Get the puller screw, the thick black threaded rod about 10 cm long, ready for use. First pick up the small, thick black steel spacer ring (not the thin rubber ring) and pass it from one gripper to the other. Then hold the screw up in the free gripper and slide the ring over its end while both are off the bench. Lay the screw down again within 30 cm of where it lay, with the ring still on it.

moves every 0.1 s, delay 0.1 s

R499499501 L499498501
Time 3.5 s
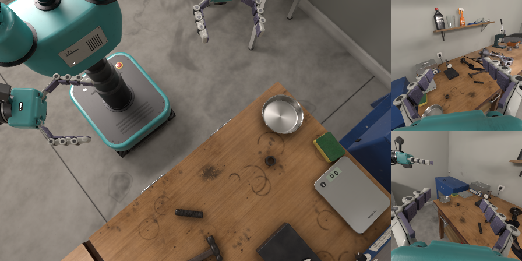C574 R438644305600507500499512401116e353566365 L517634345518507402402492482116e432567433

R499501501 L499500501
R499506501e501508498 L499506501e502508499
R499514501e500516499 L499514501e502516499
R499523500e501525497 L499524501e503525499
R499531500e503530493 L499531501e506530498
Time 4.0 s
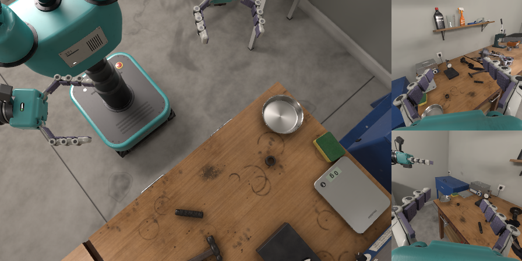C574 R438646306600507500499512401116e353568364 L517636345518507402402492482116e432568433

R499533500e503532492 L499533501e506531498
R499533501e503532492 L499533500e506531498
R499530501e501531496 L499530500e503530499
R499528501e500530499 L499528501e501530499
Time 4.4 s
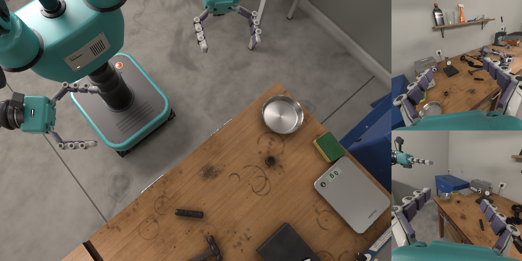C574 R438656305600507500499512401116e354577363 L517646345518507402402492482116e434577432

R499528501e500530499 L499527501e501530500
R499527501e500530500 L499527501e500530500
R499528501e500530499 L499528501e501530500
R499527501e500530500 L499527501e500530500
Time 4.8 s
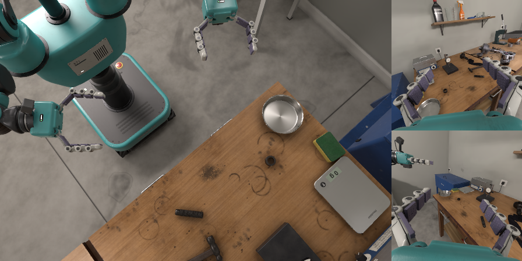C574 R438665305600507500499512401116e354586362 L517655345518507402402492482116e434586432

R499524501e498529505 L499523501e497529501
R499516501e498523507 L499516501e495523501
hold
hold
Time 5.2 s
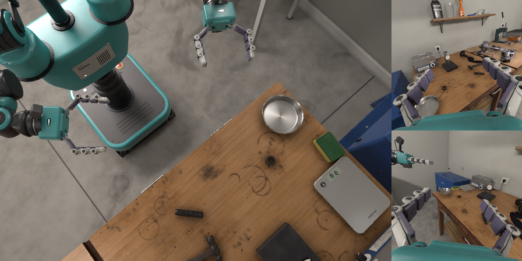C574 R438673305600507500500512401116e353595364 L517663345518507402402492482116e433595432

hold
R499500500
hold
hold
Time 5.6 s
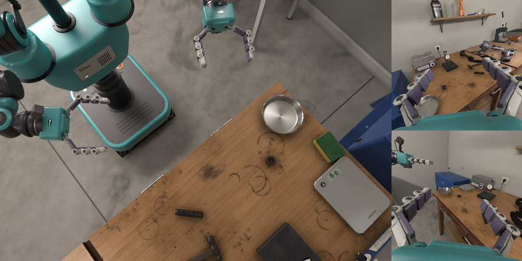C574 R438674306600507500499512401116e353596365 L517664346518507402402492482116e432597433

hold
L504506495503500500500
L510514488506500501490
L519525479512499502500
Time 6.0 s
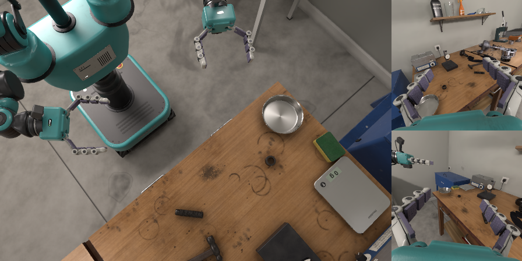C574 R438674306600507500499512401116e353596365 L518665345518508402402492482116e432597433

L525534473517499503481
L530541469521498503500
L532544467524498504491
L533544467526498504500
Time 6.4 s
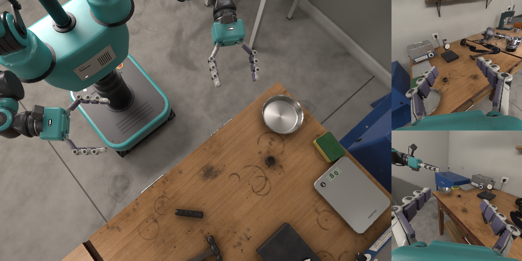C574 R438674305600507500499512401116e353596365 L526676337518525405402492479093e439599429

L532543467527498504490
L531542469527498504500
L531541469527498504491
L530541470527498504500
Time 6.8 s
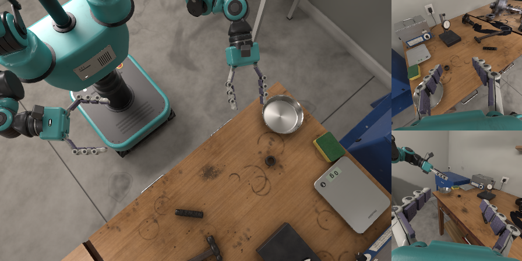C574 R438674305600507500499512401116e353596365 L536690326517551416403494476074e447602422

L530541469527498504490
L530541469527498504500
L532542468526497504500
L532545466526497504500
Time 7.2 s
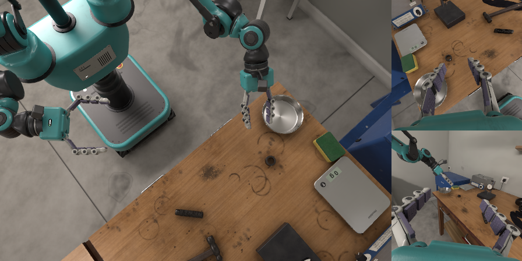C574 R438674305600507500499512401116e353596365 L546703317515573434404496473058e456609412

L532547465526498504500
L530547464523498503500
L528544467518498502500
L521536473512499501500
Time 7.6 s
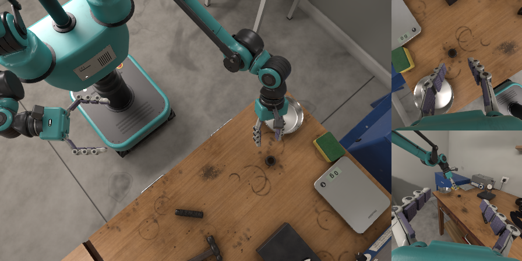C574 R438674305600507500499512401116e353596365 L556718306512589455404499471058e468625398

L515526480
L508516487
L505509492
L502504496
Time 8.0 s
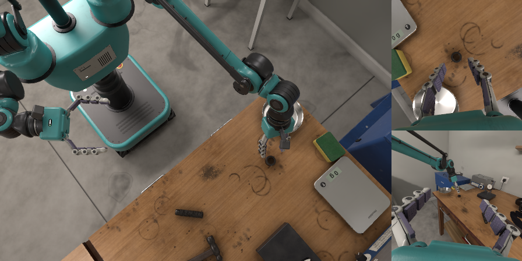C574 R438674305600507500499512401116e352596365 L561726299512592463405500470058e474639389

hold
hold
hold
hold
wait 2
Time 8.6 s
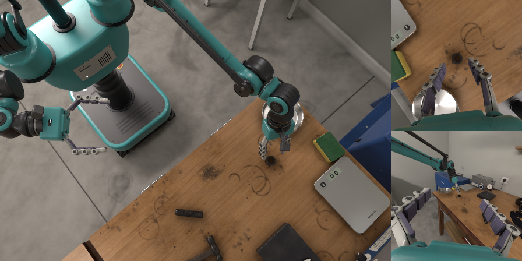C574 R438674305600507500499512401116e353596365 L561727298512592462405500470058e475641388

hold
hold
L499497501
hold
hold
L499497501
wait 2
L500504499
L501510497
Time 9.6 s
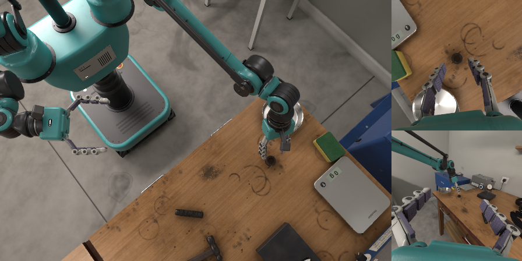C574 R438674305600507500499512401116e353596365 L561727299512592462405500470058e475641389

L501518494
L502523492
L502525491499500500500
L502524492
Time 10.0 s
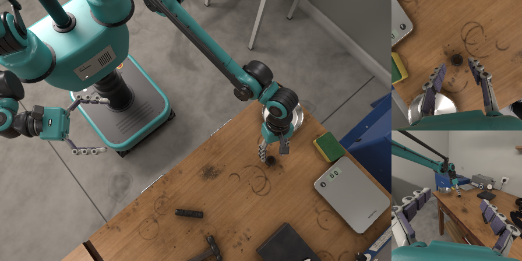C574 R438674305600507500499512401116e353596365 L562733297512592462405500470058e476644387

L501520493
L501515495
L500509497
hold
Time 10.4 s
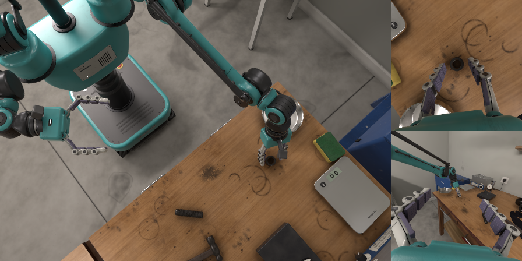C574 R438674305600507500499512401116e353596365 L563739294512592462405500470058e477650385

hold
L499498501500500500460
L499498501500500500460
L499498501500500500460
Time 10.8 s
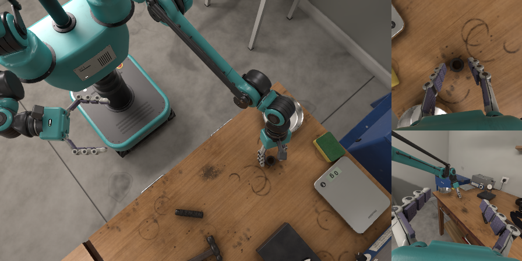C574 R438674305600507500499512401116e353596365 L563740294512592462405500470050e478651385

L499498501500500500460
hold
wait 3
R506503496500499500490 L499491502
R513509490499499500481 L498484504
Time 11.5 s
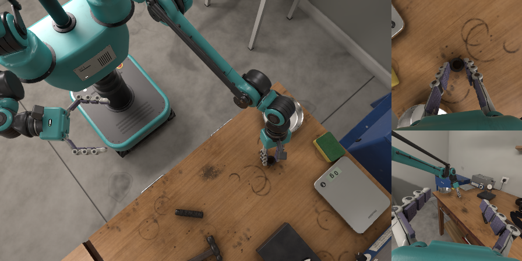C574 R438674305600507500499512401116e353596365 L563740294512592462405500470036e478651385

R523517481499498500500 L496473507
R531524474498497500473 L493466507500500501500
R538529469497496500500 L485459503499500504500
R543533465497495500491 L475456496498501507500
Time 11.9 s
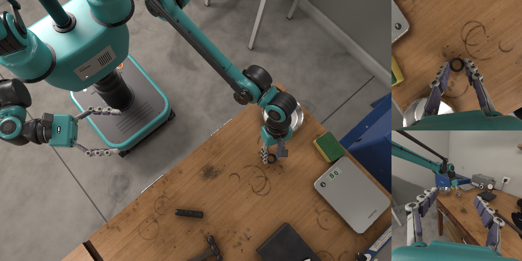C574 R444678301600507502501511401086e357599356 L562734296512592462405500470036e476647386

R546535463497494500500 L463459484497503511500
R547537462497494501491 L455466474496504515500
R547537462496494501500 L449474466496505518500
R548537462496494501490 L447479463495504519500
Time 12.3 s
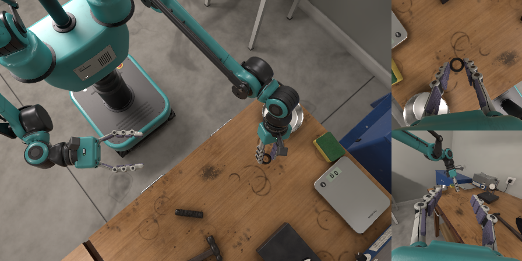C574 R458689290599507508507508401068e368609338 L553722292503591460405490472036e473641387

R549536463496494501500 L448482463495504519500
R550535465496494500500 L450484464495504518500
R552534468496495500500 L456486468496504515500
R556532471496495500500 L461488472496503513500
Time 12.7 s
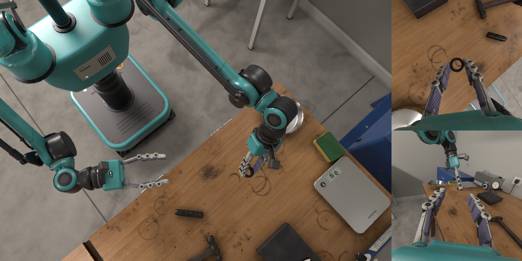C574 R473700278599508514514504401058e378622325 L538717281483588456407471477035e472644383

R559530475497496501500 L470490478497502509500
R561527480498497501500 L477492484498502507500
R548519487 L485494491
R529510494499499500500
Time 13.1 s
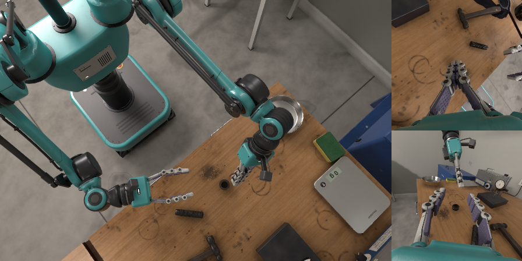C574 R491710270598508519519501402058e388637318 L527714273472584454411460480000e471648380

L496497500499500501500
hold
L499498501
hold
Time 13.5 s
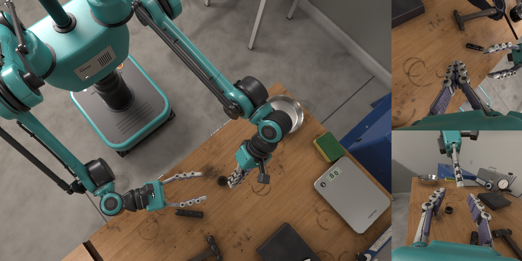C574 R498713268598508520521500402058e392642317 L525713271470583453411458481000e471648379

R498498500 L499499501500500500540
R487496498 L497500504501501498540
R474494494 L494501508501502495540
R460491490 L492503511502503491540
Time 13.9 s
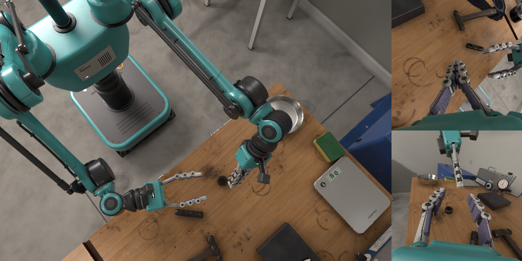C574 R497713268598509520520500402058e392642317 L525714271470583453411458481000e471648379

R452490488 L491505514502503488540
R454490489 L490508516503504485518
R462492492 L490511516504505482500
R476494495 L490514515504506481500
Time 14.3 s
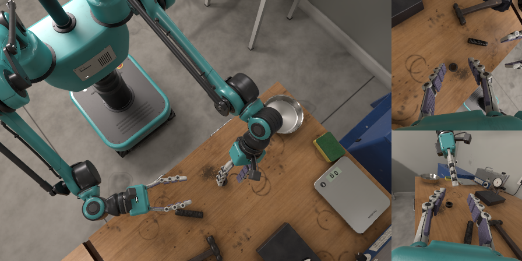C574 R485711264598508520520500402058e385638315 L523716275478587456407468483058e466639381

L491517514504506480500
L493517511504506482500
L494517508504505484500
L496514506503504488500
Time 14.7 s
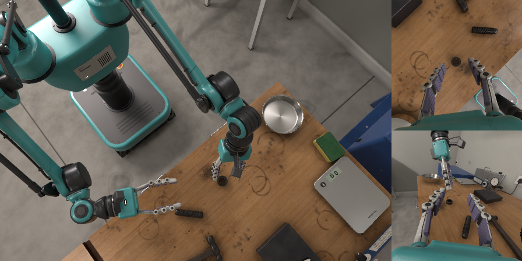C574 R479710263598508520520500402058e382637314 L520721279493591460401488488059e460631383

L496512504502503492500
L498508503
hold
L499502502501500499500
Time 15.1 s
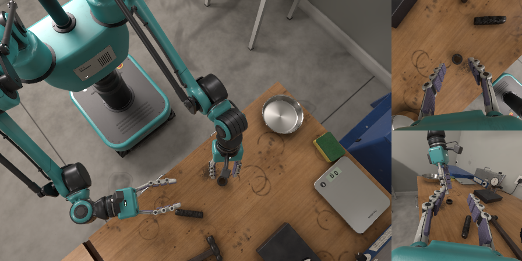C574 R479710263598508520520500402058e382637314 L519725280502593463400499492059e458629383

L499500501
hold
hold
hold
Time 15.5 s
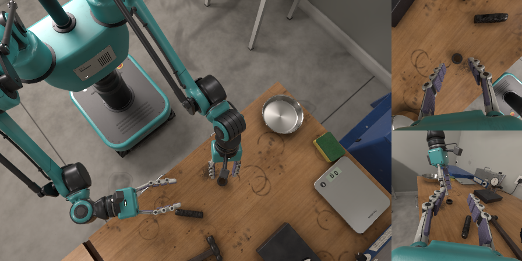C574 R479710263598508520520500402058e382637314 L519726280503593463400500492059e457629382

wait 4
R499497502
R499496502
hold
hold
R500498501
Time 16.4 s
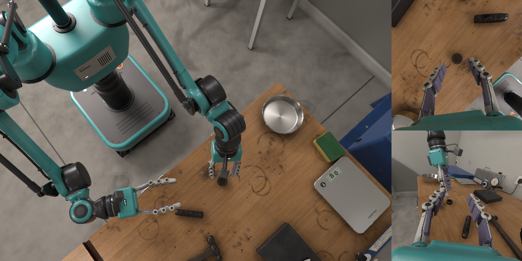C574 R479710263598508520520500402058e382637315 L519726280503593464400500492059e457629382

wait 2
L500504499
L500511498
L500519495
L500525493499500500500
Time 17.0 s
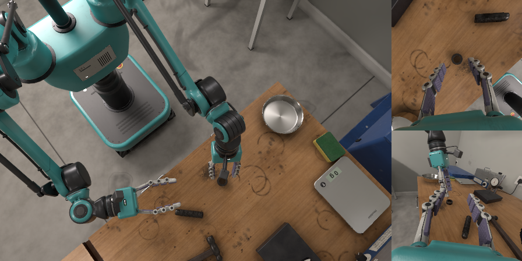C574 R479709263598508520520500402058e382637315 L519728280503593464400500492058e458630382

L500527492
L500526493
L500522494
L500517496
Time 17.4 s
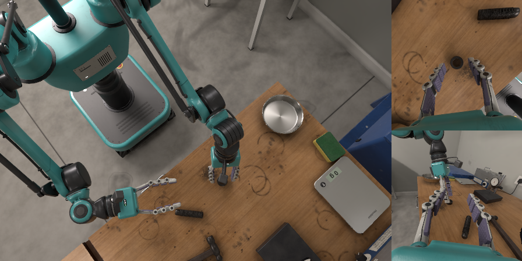C574 R479710263598509520520500402058e382637315 L519737277503593463400500492059e459635379

hold
hold
hold
L500499501500500499460
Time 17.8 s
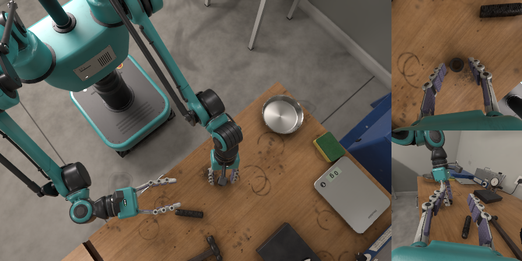C574 R479710263598508520520500402058e382636315 L519740276503593463400500492059e460638377

L500499501500500499460
L500499501500500500460
hold
L500498501500500500460
L500498501500500500490
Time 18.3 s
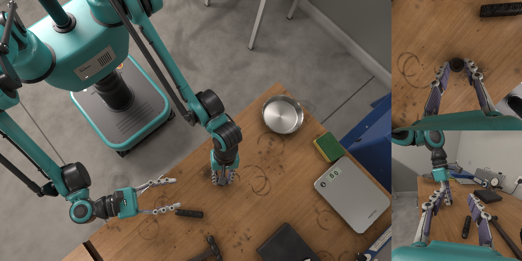C574 R479710263598508520520500402058e382637315 L519741276503593463400500492036e460638377

L500498501500500500490
L500498501500500500490
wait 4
R506503500500502500500 L499491503
R513508499500505500500 L499482505
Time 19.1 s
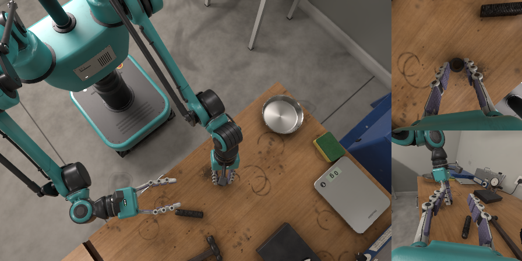C574 R479710263598508520520500402058e382637315 L520741276503593463400500492035e460638377

R522513498500508500500 L497470507499500503500
R527516497500510500500 L496461507499500506500
R527516497500508500500 L491455501499500513500
R522513498500506500500 L485453493499500518500
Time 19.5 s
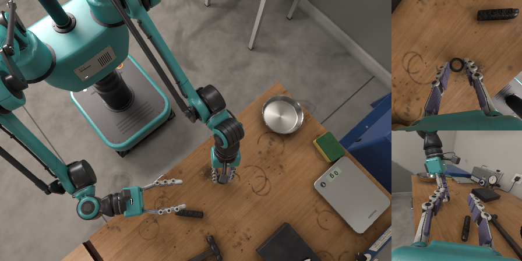C574 R484713262599508514514500401058e385639315 L519734278501593463400498492035e459634379

R514509498 L480457483498500522500
R507504499 L478462477498500523500
L477470474497500522500
L478476473498500519500
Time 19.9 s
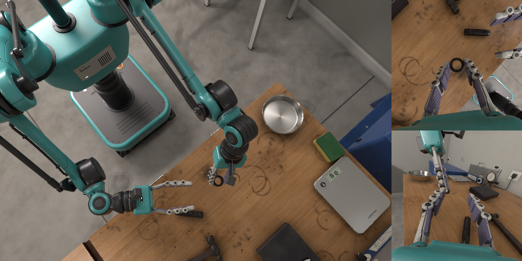C574 R490717261599508509509500400058e389642315 L514721274483591462403478492035e461636379

L481481476498500515500
L484485480498500511500
L489490488499500507500
L494494494499500504500
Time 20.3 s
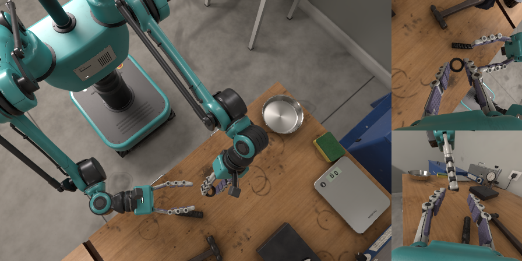C574 R490717261599508509509500400058e389642315 L508715266467586460408461492035e464645375

hold
hold
R500498501
hold
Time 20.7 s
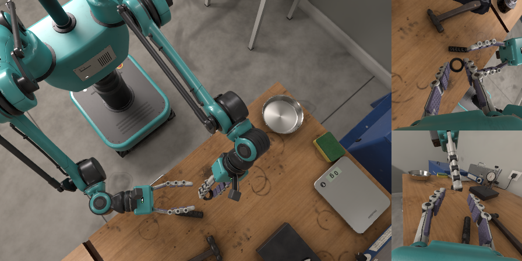C574 R490717261599508509509500400058e389642315 L507714264464584460410458493035e464647374

R501498501
R505498502
R511499502
R518500503499501501500
R523500503
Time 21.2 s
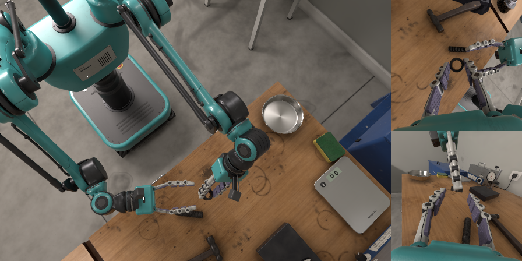C574 R492717261599508509509500400058e390642315 L507714264464584460410458493035e464647374

R524500503
R523500503
R519500503
R515499502
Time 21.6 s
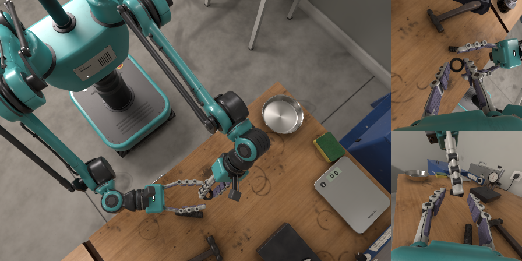C574 R499718262599509508508500400058e393644316 L507714264464584460410458493035e464647374

R509499502
hold
hold
R500498501500500500460
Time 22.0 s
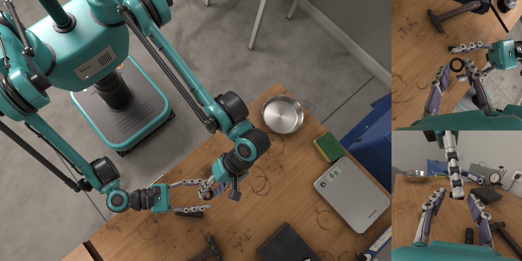C574 R502718262599509508508500400058e395645317 L507714264464584460410458493035e464647374

R500498501500500500460
R500498501500500500460
R500498501500500500460
hold
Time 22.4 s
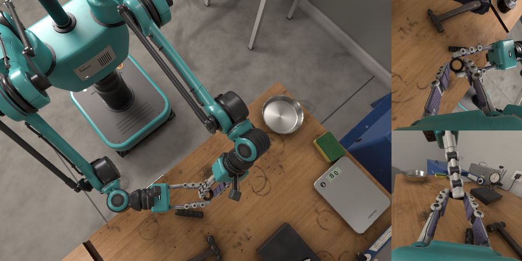C574 R502718262599509508508500400035e395645317 L507714264464584460410458493035e464647374

hold
hold
hold
L499498501500500500521
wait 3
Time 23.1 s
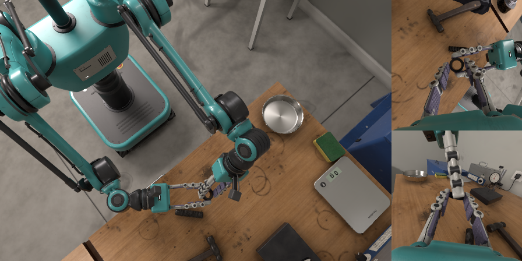C574 R502718262599509508508500400035e395645317 L507714264464584460410458493047e464647374

hold
hold
L501494504
L503486508
L507474513
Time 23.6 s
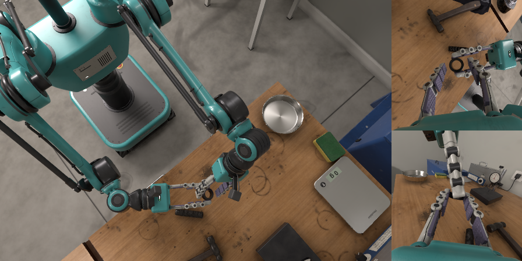C574 R503718262599509508508500400035e395645317 L507713264464584460410458493057e464647374

R499498501 L512462517
R493497499499500499500 L510457517500504498500
R483497496497499499500 L500461512501511494500
R471496492493497499500 L488474506503519489500
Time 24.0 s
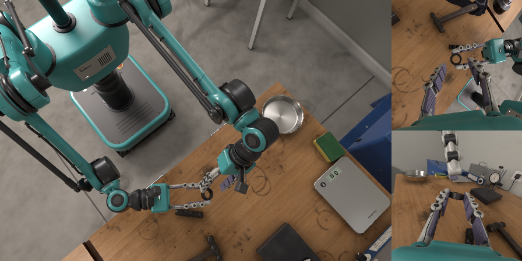C574 R502718262599509508508499400035e395645317 L510703269464585461409459494056e465643377

R462495489487494498500 L477490500504526485500
R457494487481492497500 L472503497504531482500
R456494487478491496500 L472511496505534481500
R457494488476490496500 L473513496505535481500
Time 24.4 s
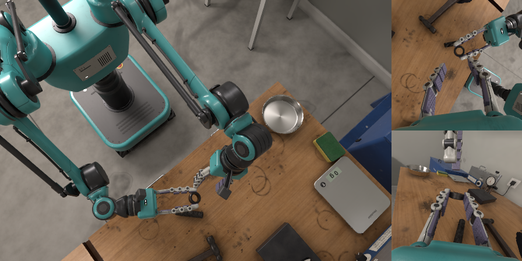C574 R491717259599508512513486402035e390644314 L504700269469591473405473518056e462645374

R459494489475490496500 L473514497505535481500
R461495489475490496500 L474513497505534481497
R462495489475490496500 L476513495505534481500
R463495488475490496500 L479512492505534481495
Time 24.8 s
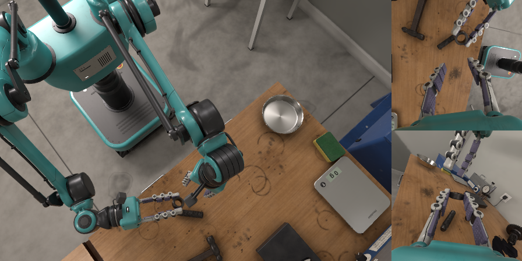C574 R479716255598508520522460411035e383645310 L496705267481597487414489550056e456647369

R465495487475490496500 L481513488505535481500
R467495486475490496500 L482514486505535480497
R468495485475490496500 L483515485505535480500
R468495484475490496500 L484516485505534480497
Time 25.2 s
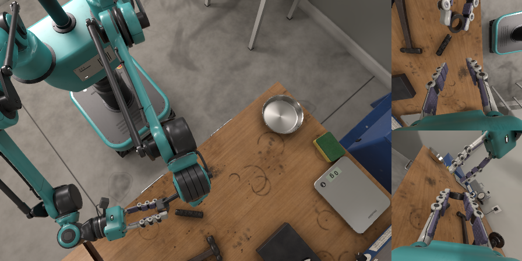C574 R468715250595511528528438427035e378646307 L491710263498600497437501578049e449649364

R469495483475490496500 L485517484505534481500
R469496481475490496500 L485519483505534481497
R470496479475490496500 L485521481505534481500
R471496477474490496500 L486522481504533481500
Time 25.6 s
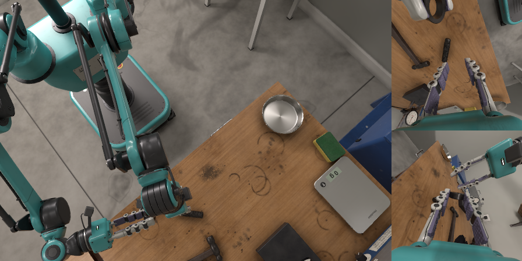C574 R458714244593515535532420450035e373648304 L486716257518598499470506595043e442651361

R472495476475490496500 L487522481504531482500
R472495474475491496500 L488520484503526485500
R472495473475491496500 L490517486503519490500
R472496470475491496500 L493512490502511494497
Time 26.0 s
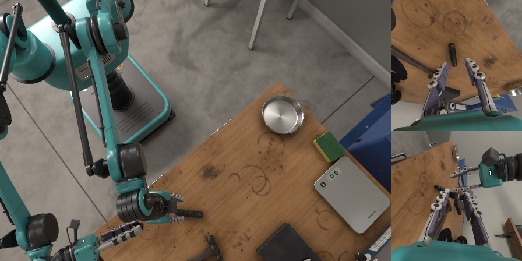C574 R449713236589521540532408476035e369651301 L482723251535594495502504600043e435651359

R472496469475491497500 L495508493501506497500
R473496470478491497500 L497504496
R476496473481493497500
R482496481486495498500 L499500500
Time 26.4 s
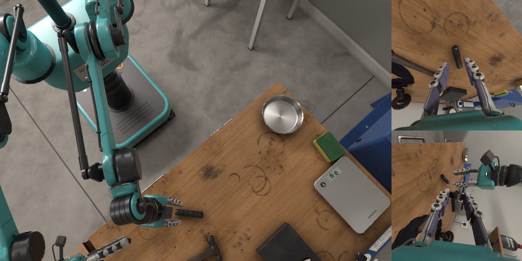C574 R441713227586528542530405503035e365658298 L481726248538592494510502599040e433654357

R489497489
hold
hold
hold
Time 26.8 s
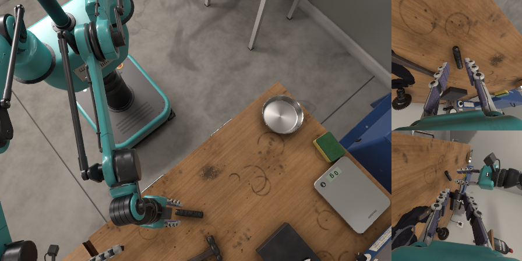C574 R437713222585531542528405513035e363663296 L480726248538592494510502599040e433654357

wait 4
L501498503
hold
hold
hold
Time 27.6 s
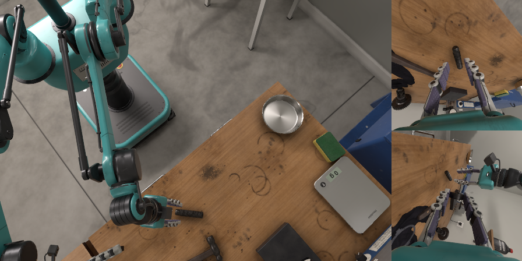C574 R437713222585531542528405513035e363663296 L481726248538592494510502599040e433654357

hold
L501504502
L503510502500501500500
L506519502
L508524502
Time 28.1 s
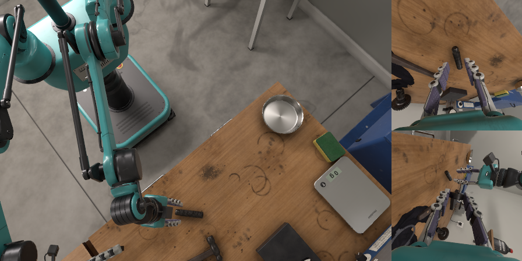C574 R437713222585531542528405513035e363663296 L481727249538592494510502599040e433654357

L509527501
L509526501
L507521501
L505516501
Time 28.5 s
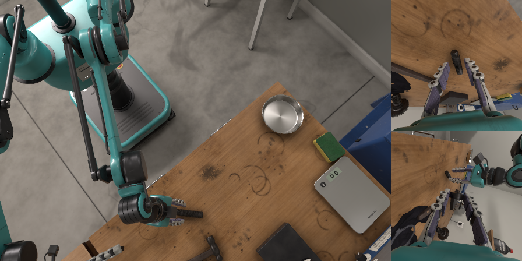C574 R437713222585531542528405513035e363663296 L483736248538592494511502599040e435658356

L503509501
hold
hold
L500499502499501499460
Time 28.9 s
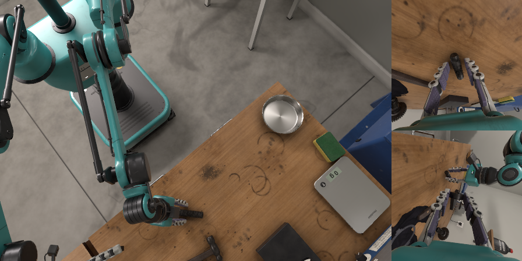C574 R437713222585531542528405513035e363663296 L485740248538592494511502599040e435661355

hold
hold
L500498502500500500500
hold
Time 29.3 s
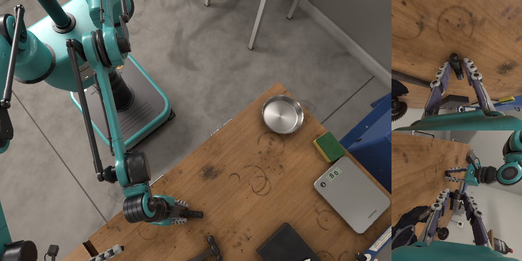C574 R437713222585531542528405513035e363663296 L485740248539592493512503599024e435660355

hold
hold
hold
L500490501
L500482501
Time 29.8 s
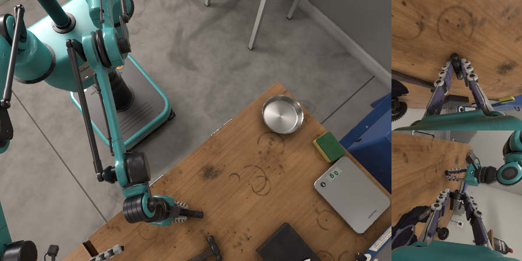C574 R437713222585531542528405513035e363663296 L485740248539592493512503599022e435660355

R502498502 L500476502500503500500
R505498503 L499474503499508499500
R508498504 L499476504499514499500
R511499505 L499479504499519499500
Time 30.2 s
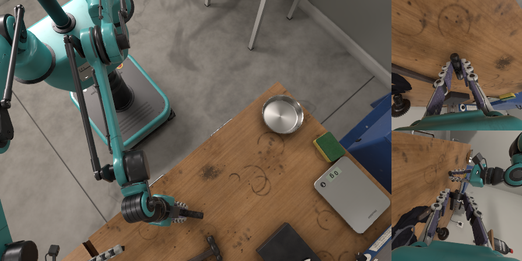C574 R438713222585531542528405513035e364663296 L485734248538592491516503599022e435657356

R513500505 L500482505499522498500
R515500505 L500483506498524498500
R516500505 L499484507498525498500
R518500506 L499485508499525498500
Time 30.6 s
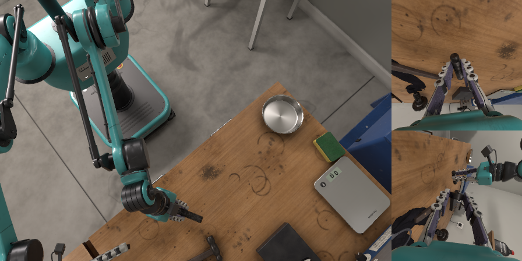C574 R442713223585531542528405513035e365663297 L485730249536591482538504592022e435646361

R521501507 L499487508499526498500
R523501508 L499488508499526499500
R525502509 L498488508499526499500
R526502510 L498489509498525499500
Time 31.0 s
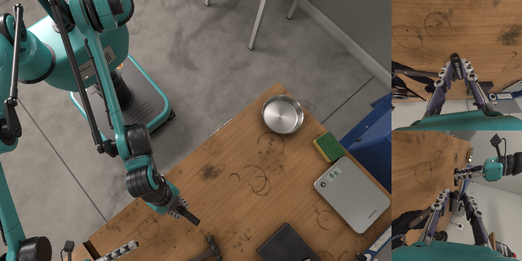C574 R448714225585531542528405513035e368664297 L484726251531590471562504579022e436636366

R528502512 L498489510498525498500
R528502513 L498490510498525498500
R529502513 L498490510498526498500
R528502514 L499491511499526498500
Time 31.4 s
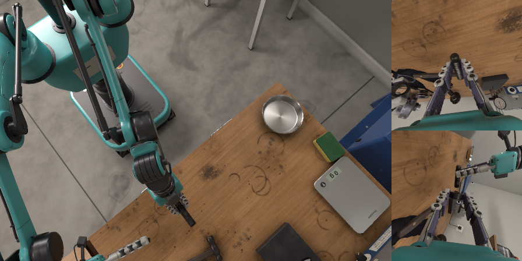C574 R457716228585531542528405513035e372664298 L483724254524590462580504559022e437630371

R527502514 L499491511499526498500
R526502515 L498492512499525499500
R524502515 L498492512498525499500
R521502515 L498492512498525499500
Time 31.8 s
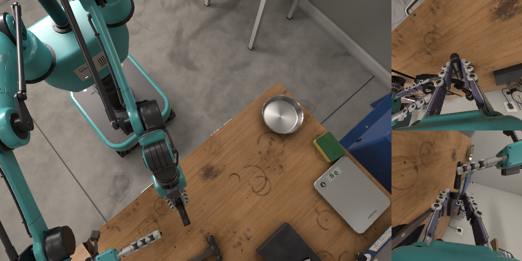C574 R465717232585531542528405513035e376663300 L483722257514589456593503535022e439626376

R519502515 L498492513498526498500
R516501515 L498493513499526498500
R515501514 L497493514499525498500
R513500513 L497493514499524499500
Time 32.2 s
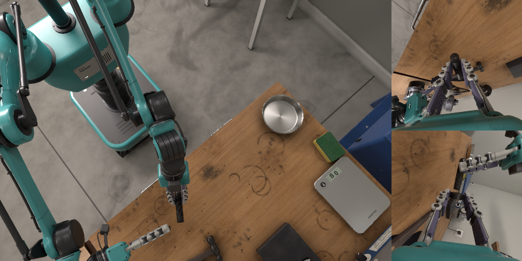C574 R471718236585531542528405513035e379661301 L482720260503588453600502509022e441623379

R512500511 L498493513498522499500
R509499510 L498494512498519499500
R507499508 L499494510499515499500
R505499506 L499495507499510500500
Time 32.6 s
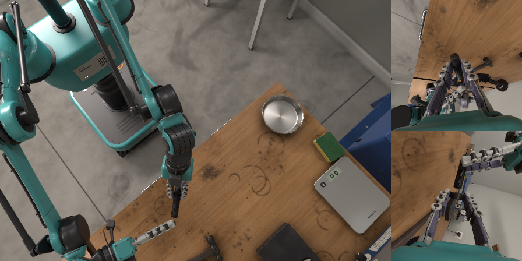C574 R474719239585531542528405513035e381660302 L482719263493587452599500486022e443622381

R504499505 L499496505500507500500
L499497504
L500497503499502500500
L500497503499501500500
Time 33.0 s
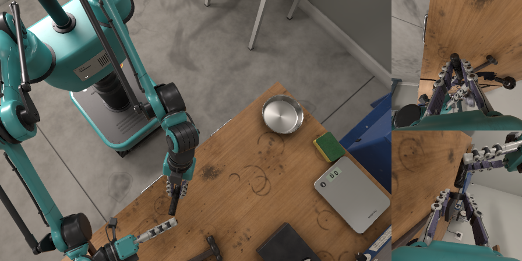C574 R476719240585531542528405513035e381659303 L481719265489588453598500478022e444622382

hold
hold
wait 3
R501498504
R502499506499500499500
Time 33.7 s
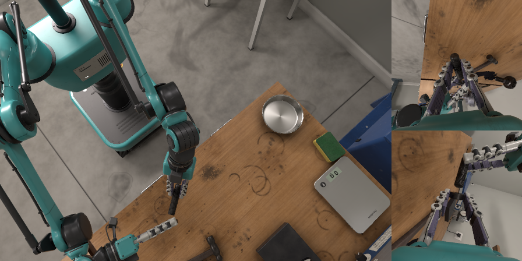C574 R476719240585531542528405513035e382659303 L481719265489587452597500478022e444622382

R502499508
R502499508
R501498508
R501498507
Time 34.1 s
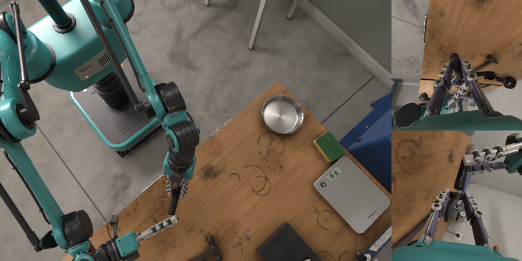C574 R476719242586530542527405514035e382658304 L481719265489587452597500478022e444622382

R499498506
R497499505
R495498504
R495498504
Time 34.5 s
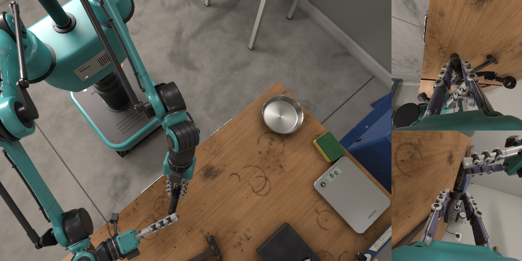C574 R476720243586530542527405514035e382657304 L481719265489587452597500478022e444622382

R496498504500502500500
R498498504500503500500
R499498504500506500500
R499498503500508500500
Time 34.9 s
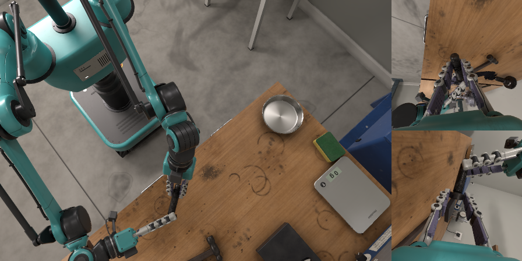C574 R475720244587530540527405513035e381655305 L481719265489587453597500477022e444622382

R498498503499510499500
R498498504499512499500
R498498504499512499500
R498498504500512499500
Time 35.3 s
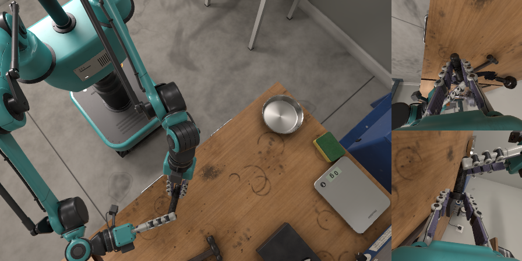C574 R475720245591529530528404510035e380649307 L481719265489587453597500477022e444622382

R499498504500511499500
R499498504500510499500
R499498504
hold
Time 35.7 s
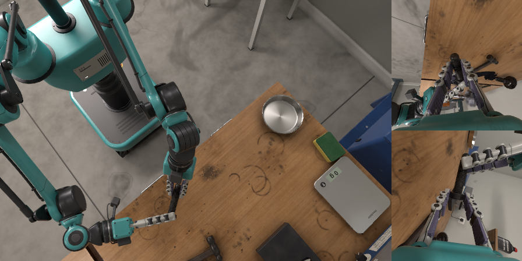C574 R474720245594528519528404507035e380643309 L481719265489587453597500477022e444622382

hold
hold
hold
R500498502500500502500
R500497503501501507500
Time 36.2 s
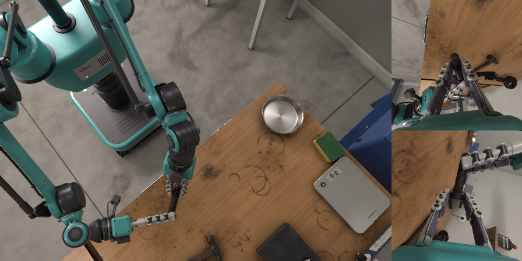C574 R474720245594528517528404507035e380642310 L481719265489587453597500477022e444622382

R500497503502501511500
R500497503503502514500
R500497503503502515500
R500497503503503515500
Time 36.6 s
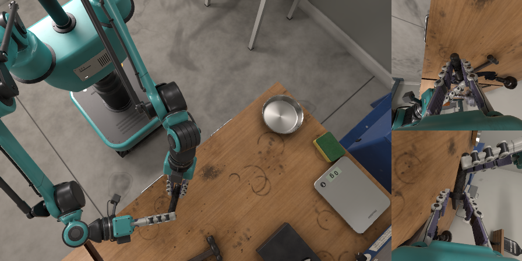C574 R474720246592537516537407504035e379639312 L481719265488587453597501477022e444622382

R500496503502503515500
R500496503502503515500
R500496502502503513500
R499496502502503508500
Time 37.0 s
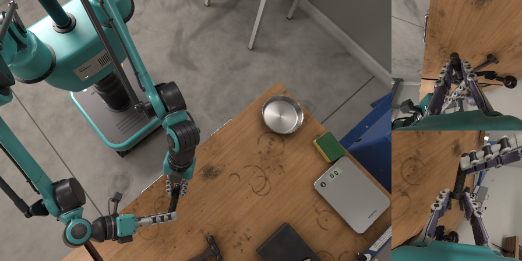C574 R474719246585550514551414501035e380634315 L481718265488587452597500477021e444622382

R499497503501504504500
R500498504500506501500
R500498505500506500500
R501497506500504500500
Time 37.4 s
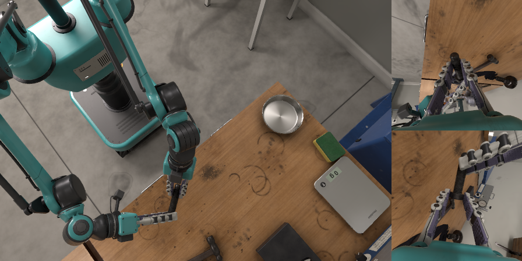C574 R475719246583554510555416497035e380631318 L481719265488587452597500477021e444622382

R501497506500501500500
R501498506500499501500
R502498507501498500500
R502498508
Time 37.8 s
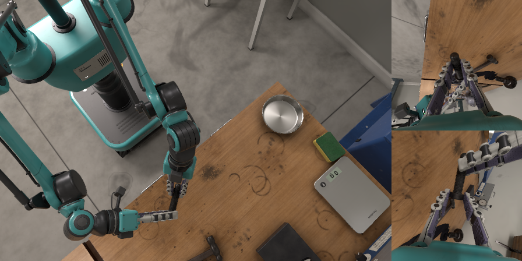C574 R475719247583555508555417496035e380630319 L481718265489587453597500477021e444622382

R502498509
R501498510500499500500
R502498510
R501498510
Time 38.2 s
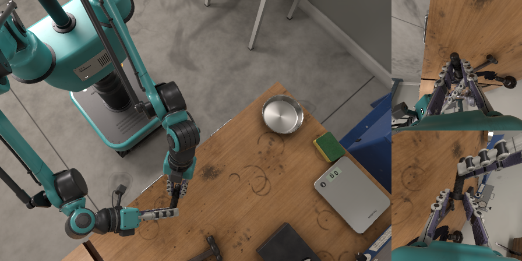C574 R476720250583555510555417497035e381629319 L481718265489587452597500477021e444622382

R501498509
R501498509
R502498509
R502498509
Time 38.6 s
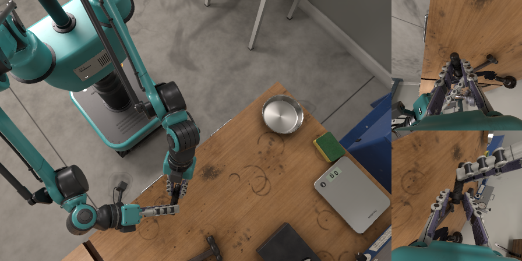C574 R476720252583555510555417497035e381628320 L481718265489587452597500477021e444622382

R501498508
hold
hold
hold
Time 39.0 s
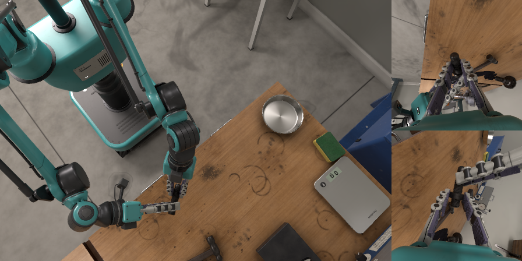C574 R476720254583555510555417497035e381628321 L481718265489587452597500478021e444622382

hold
R500497502500500500521
hold
hold
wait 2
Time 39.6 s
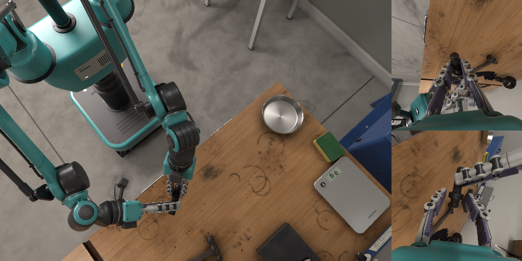C574 R477720254583555510555417497057e381627321 L481719265489587453597500478021e444622382

hold
R495496501
R488491500
R478484498 L503499501
R468477497 L509501501
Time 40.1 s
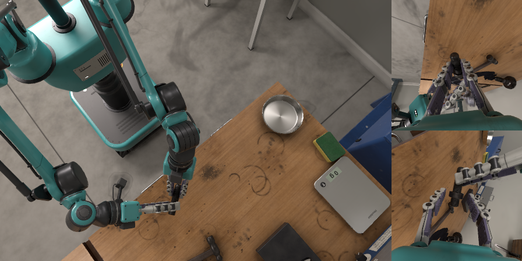C574 R475719254583555510555417497056e381627322 L481719265489587453597500478021e444622382

R459470494500500500504 L517504500
R452463489 L526508499
R450458484500500500511 L534511498
R450455479 L540516498
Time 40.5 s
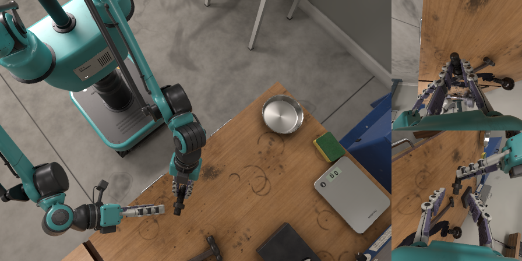C574 R462710251583555510555417497066e374621324 L487721264489587453597500478021e446624381

R454456478500500500506 L542521498
R460459479 L539528498
R467466482500500499507 L530532499
R475473486 L519533500
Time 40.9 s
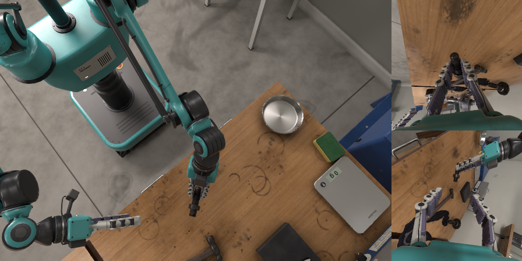C574 R449698244583555510556417497076e366616326 L499728263489587453597500478021e453632377

R482481491 L510528501
R489488495 L505521502
R495493499 L502514502
L501508502
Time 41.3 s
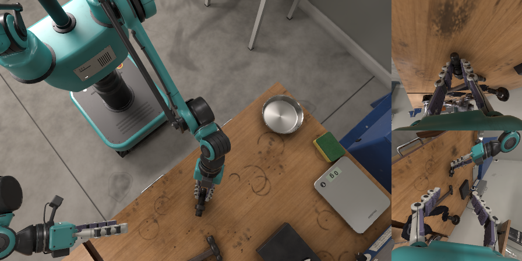C574 R443692241583554510555417497081e363615327 L502738263489587452597500478021e457639374

hold
hold
L500501501
hold
hold
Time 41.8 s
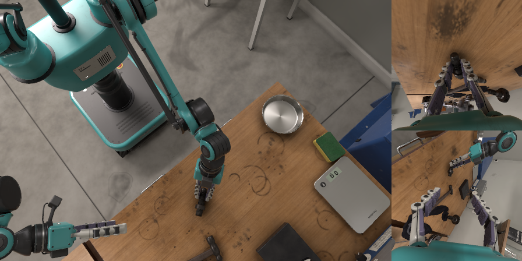C574 R443692241583554510555416497081e363615327 L503739263489587452598500478021e457640374

hold
hold
hold
R501498501
hold
hold
L500498501
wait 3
R500498502 L500497502
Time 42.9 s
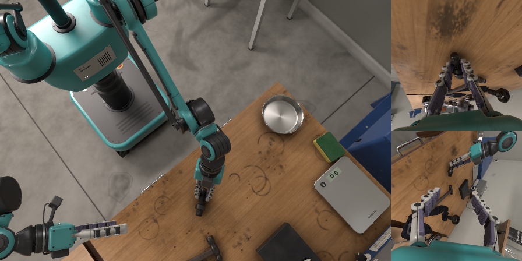C574 R443692240583554510555416497081e363615327 L503739263489587452597500478021e457640374

hold
hold
hold
L500498501500500500521
hold
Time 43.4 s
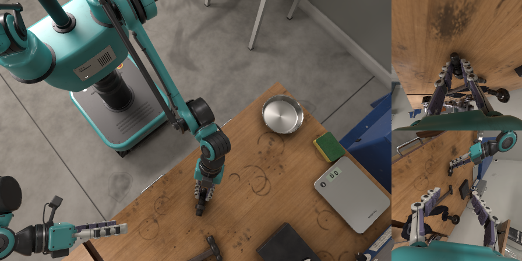C574 R443692240583554510555416497081e363615327 L503739263489587453598500478021e457640374

hold
hold
hold
hold
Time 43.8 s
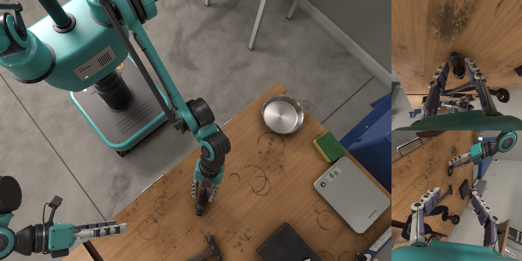C574 R443692241583554510555416497081e363615327 L503739263489587453598500478042e457640374

L500497502
L500490505
L501481510500500500503
L502467517
L501455525500500500515
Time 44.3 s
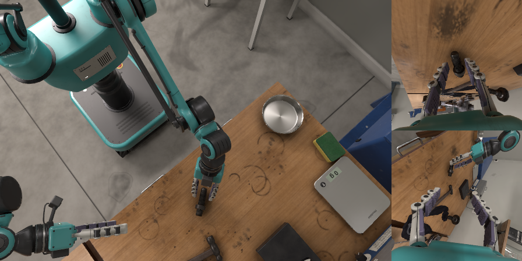C574 R443692240583554510555416497081e363615327 L503736264489587453598500478043e457638375

L498447534
L495445542500500500512
L493449545
L492456543500500500512
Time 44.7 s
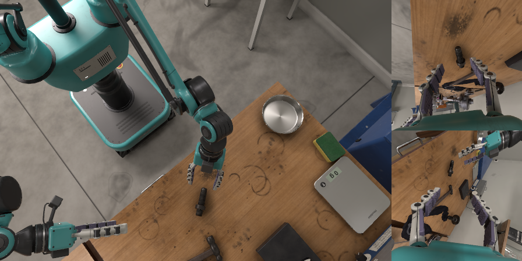C574 R443692241583554510555416497081e363615327 L502721274489587453598500478068e454626383

L493465536
L494474527
L497484517
L498491509
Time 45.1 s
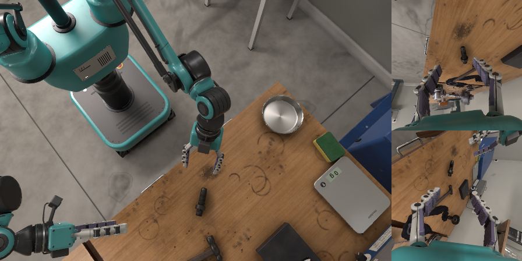C574 R443692241583554510555416497081e363615327 L500711285490587453598500478080e449615393

hold
hold
hold
hold
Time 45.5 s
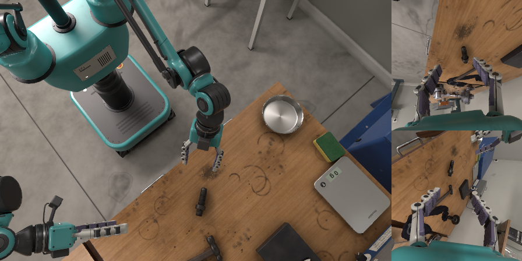C574 R443692240583554510555416497081e363615327 L500710286489587453598500478080e448614394

hold
hold
hold
hold
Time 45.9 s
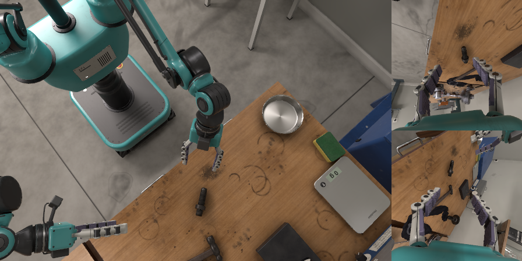C574 R443692241583554510555416497081e363615327 L500709286489588453598500478080e448614394

hold
hold
hold
hold
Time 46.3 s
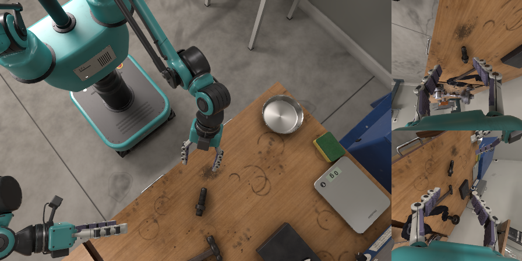C574 R443692241583554510555416497081e363615327 L500710286489588453598500478080e448614394

done
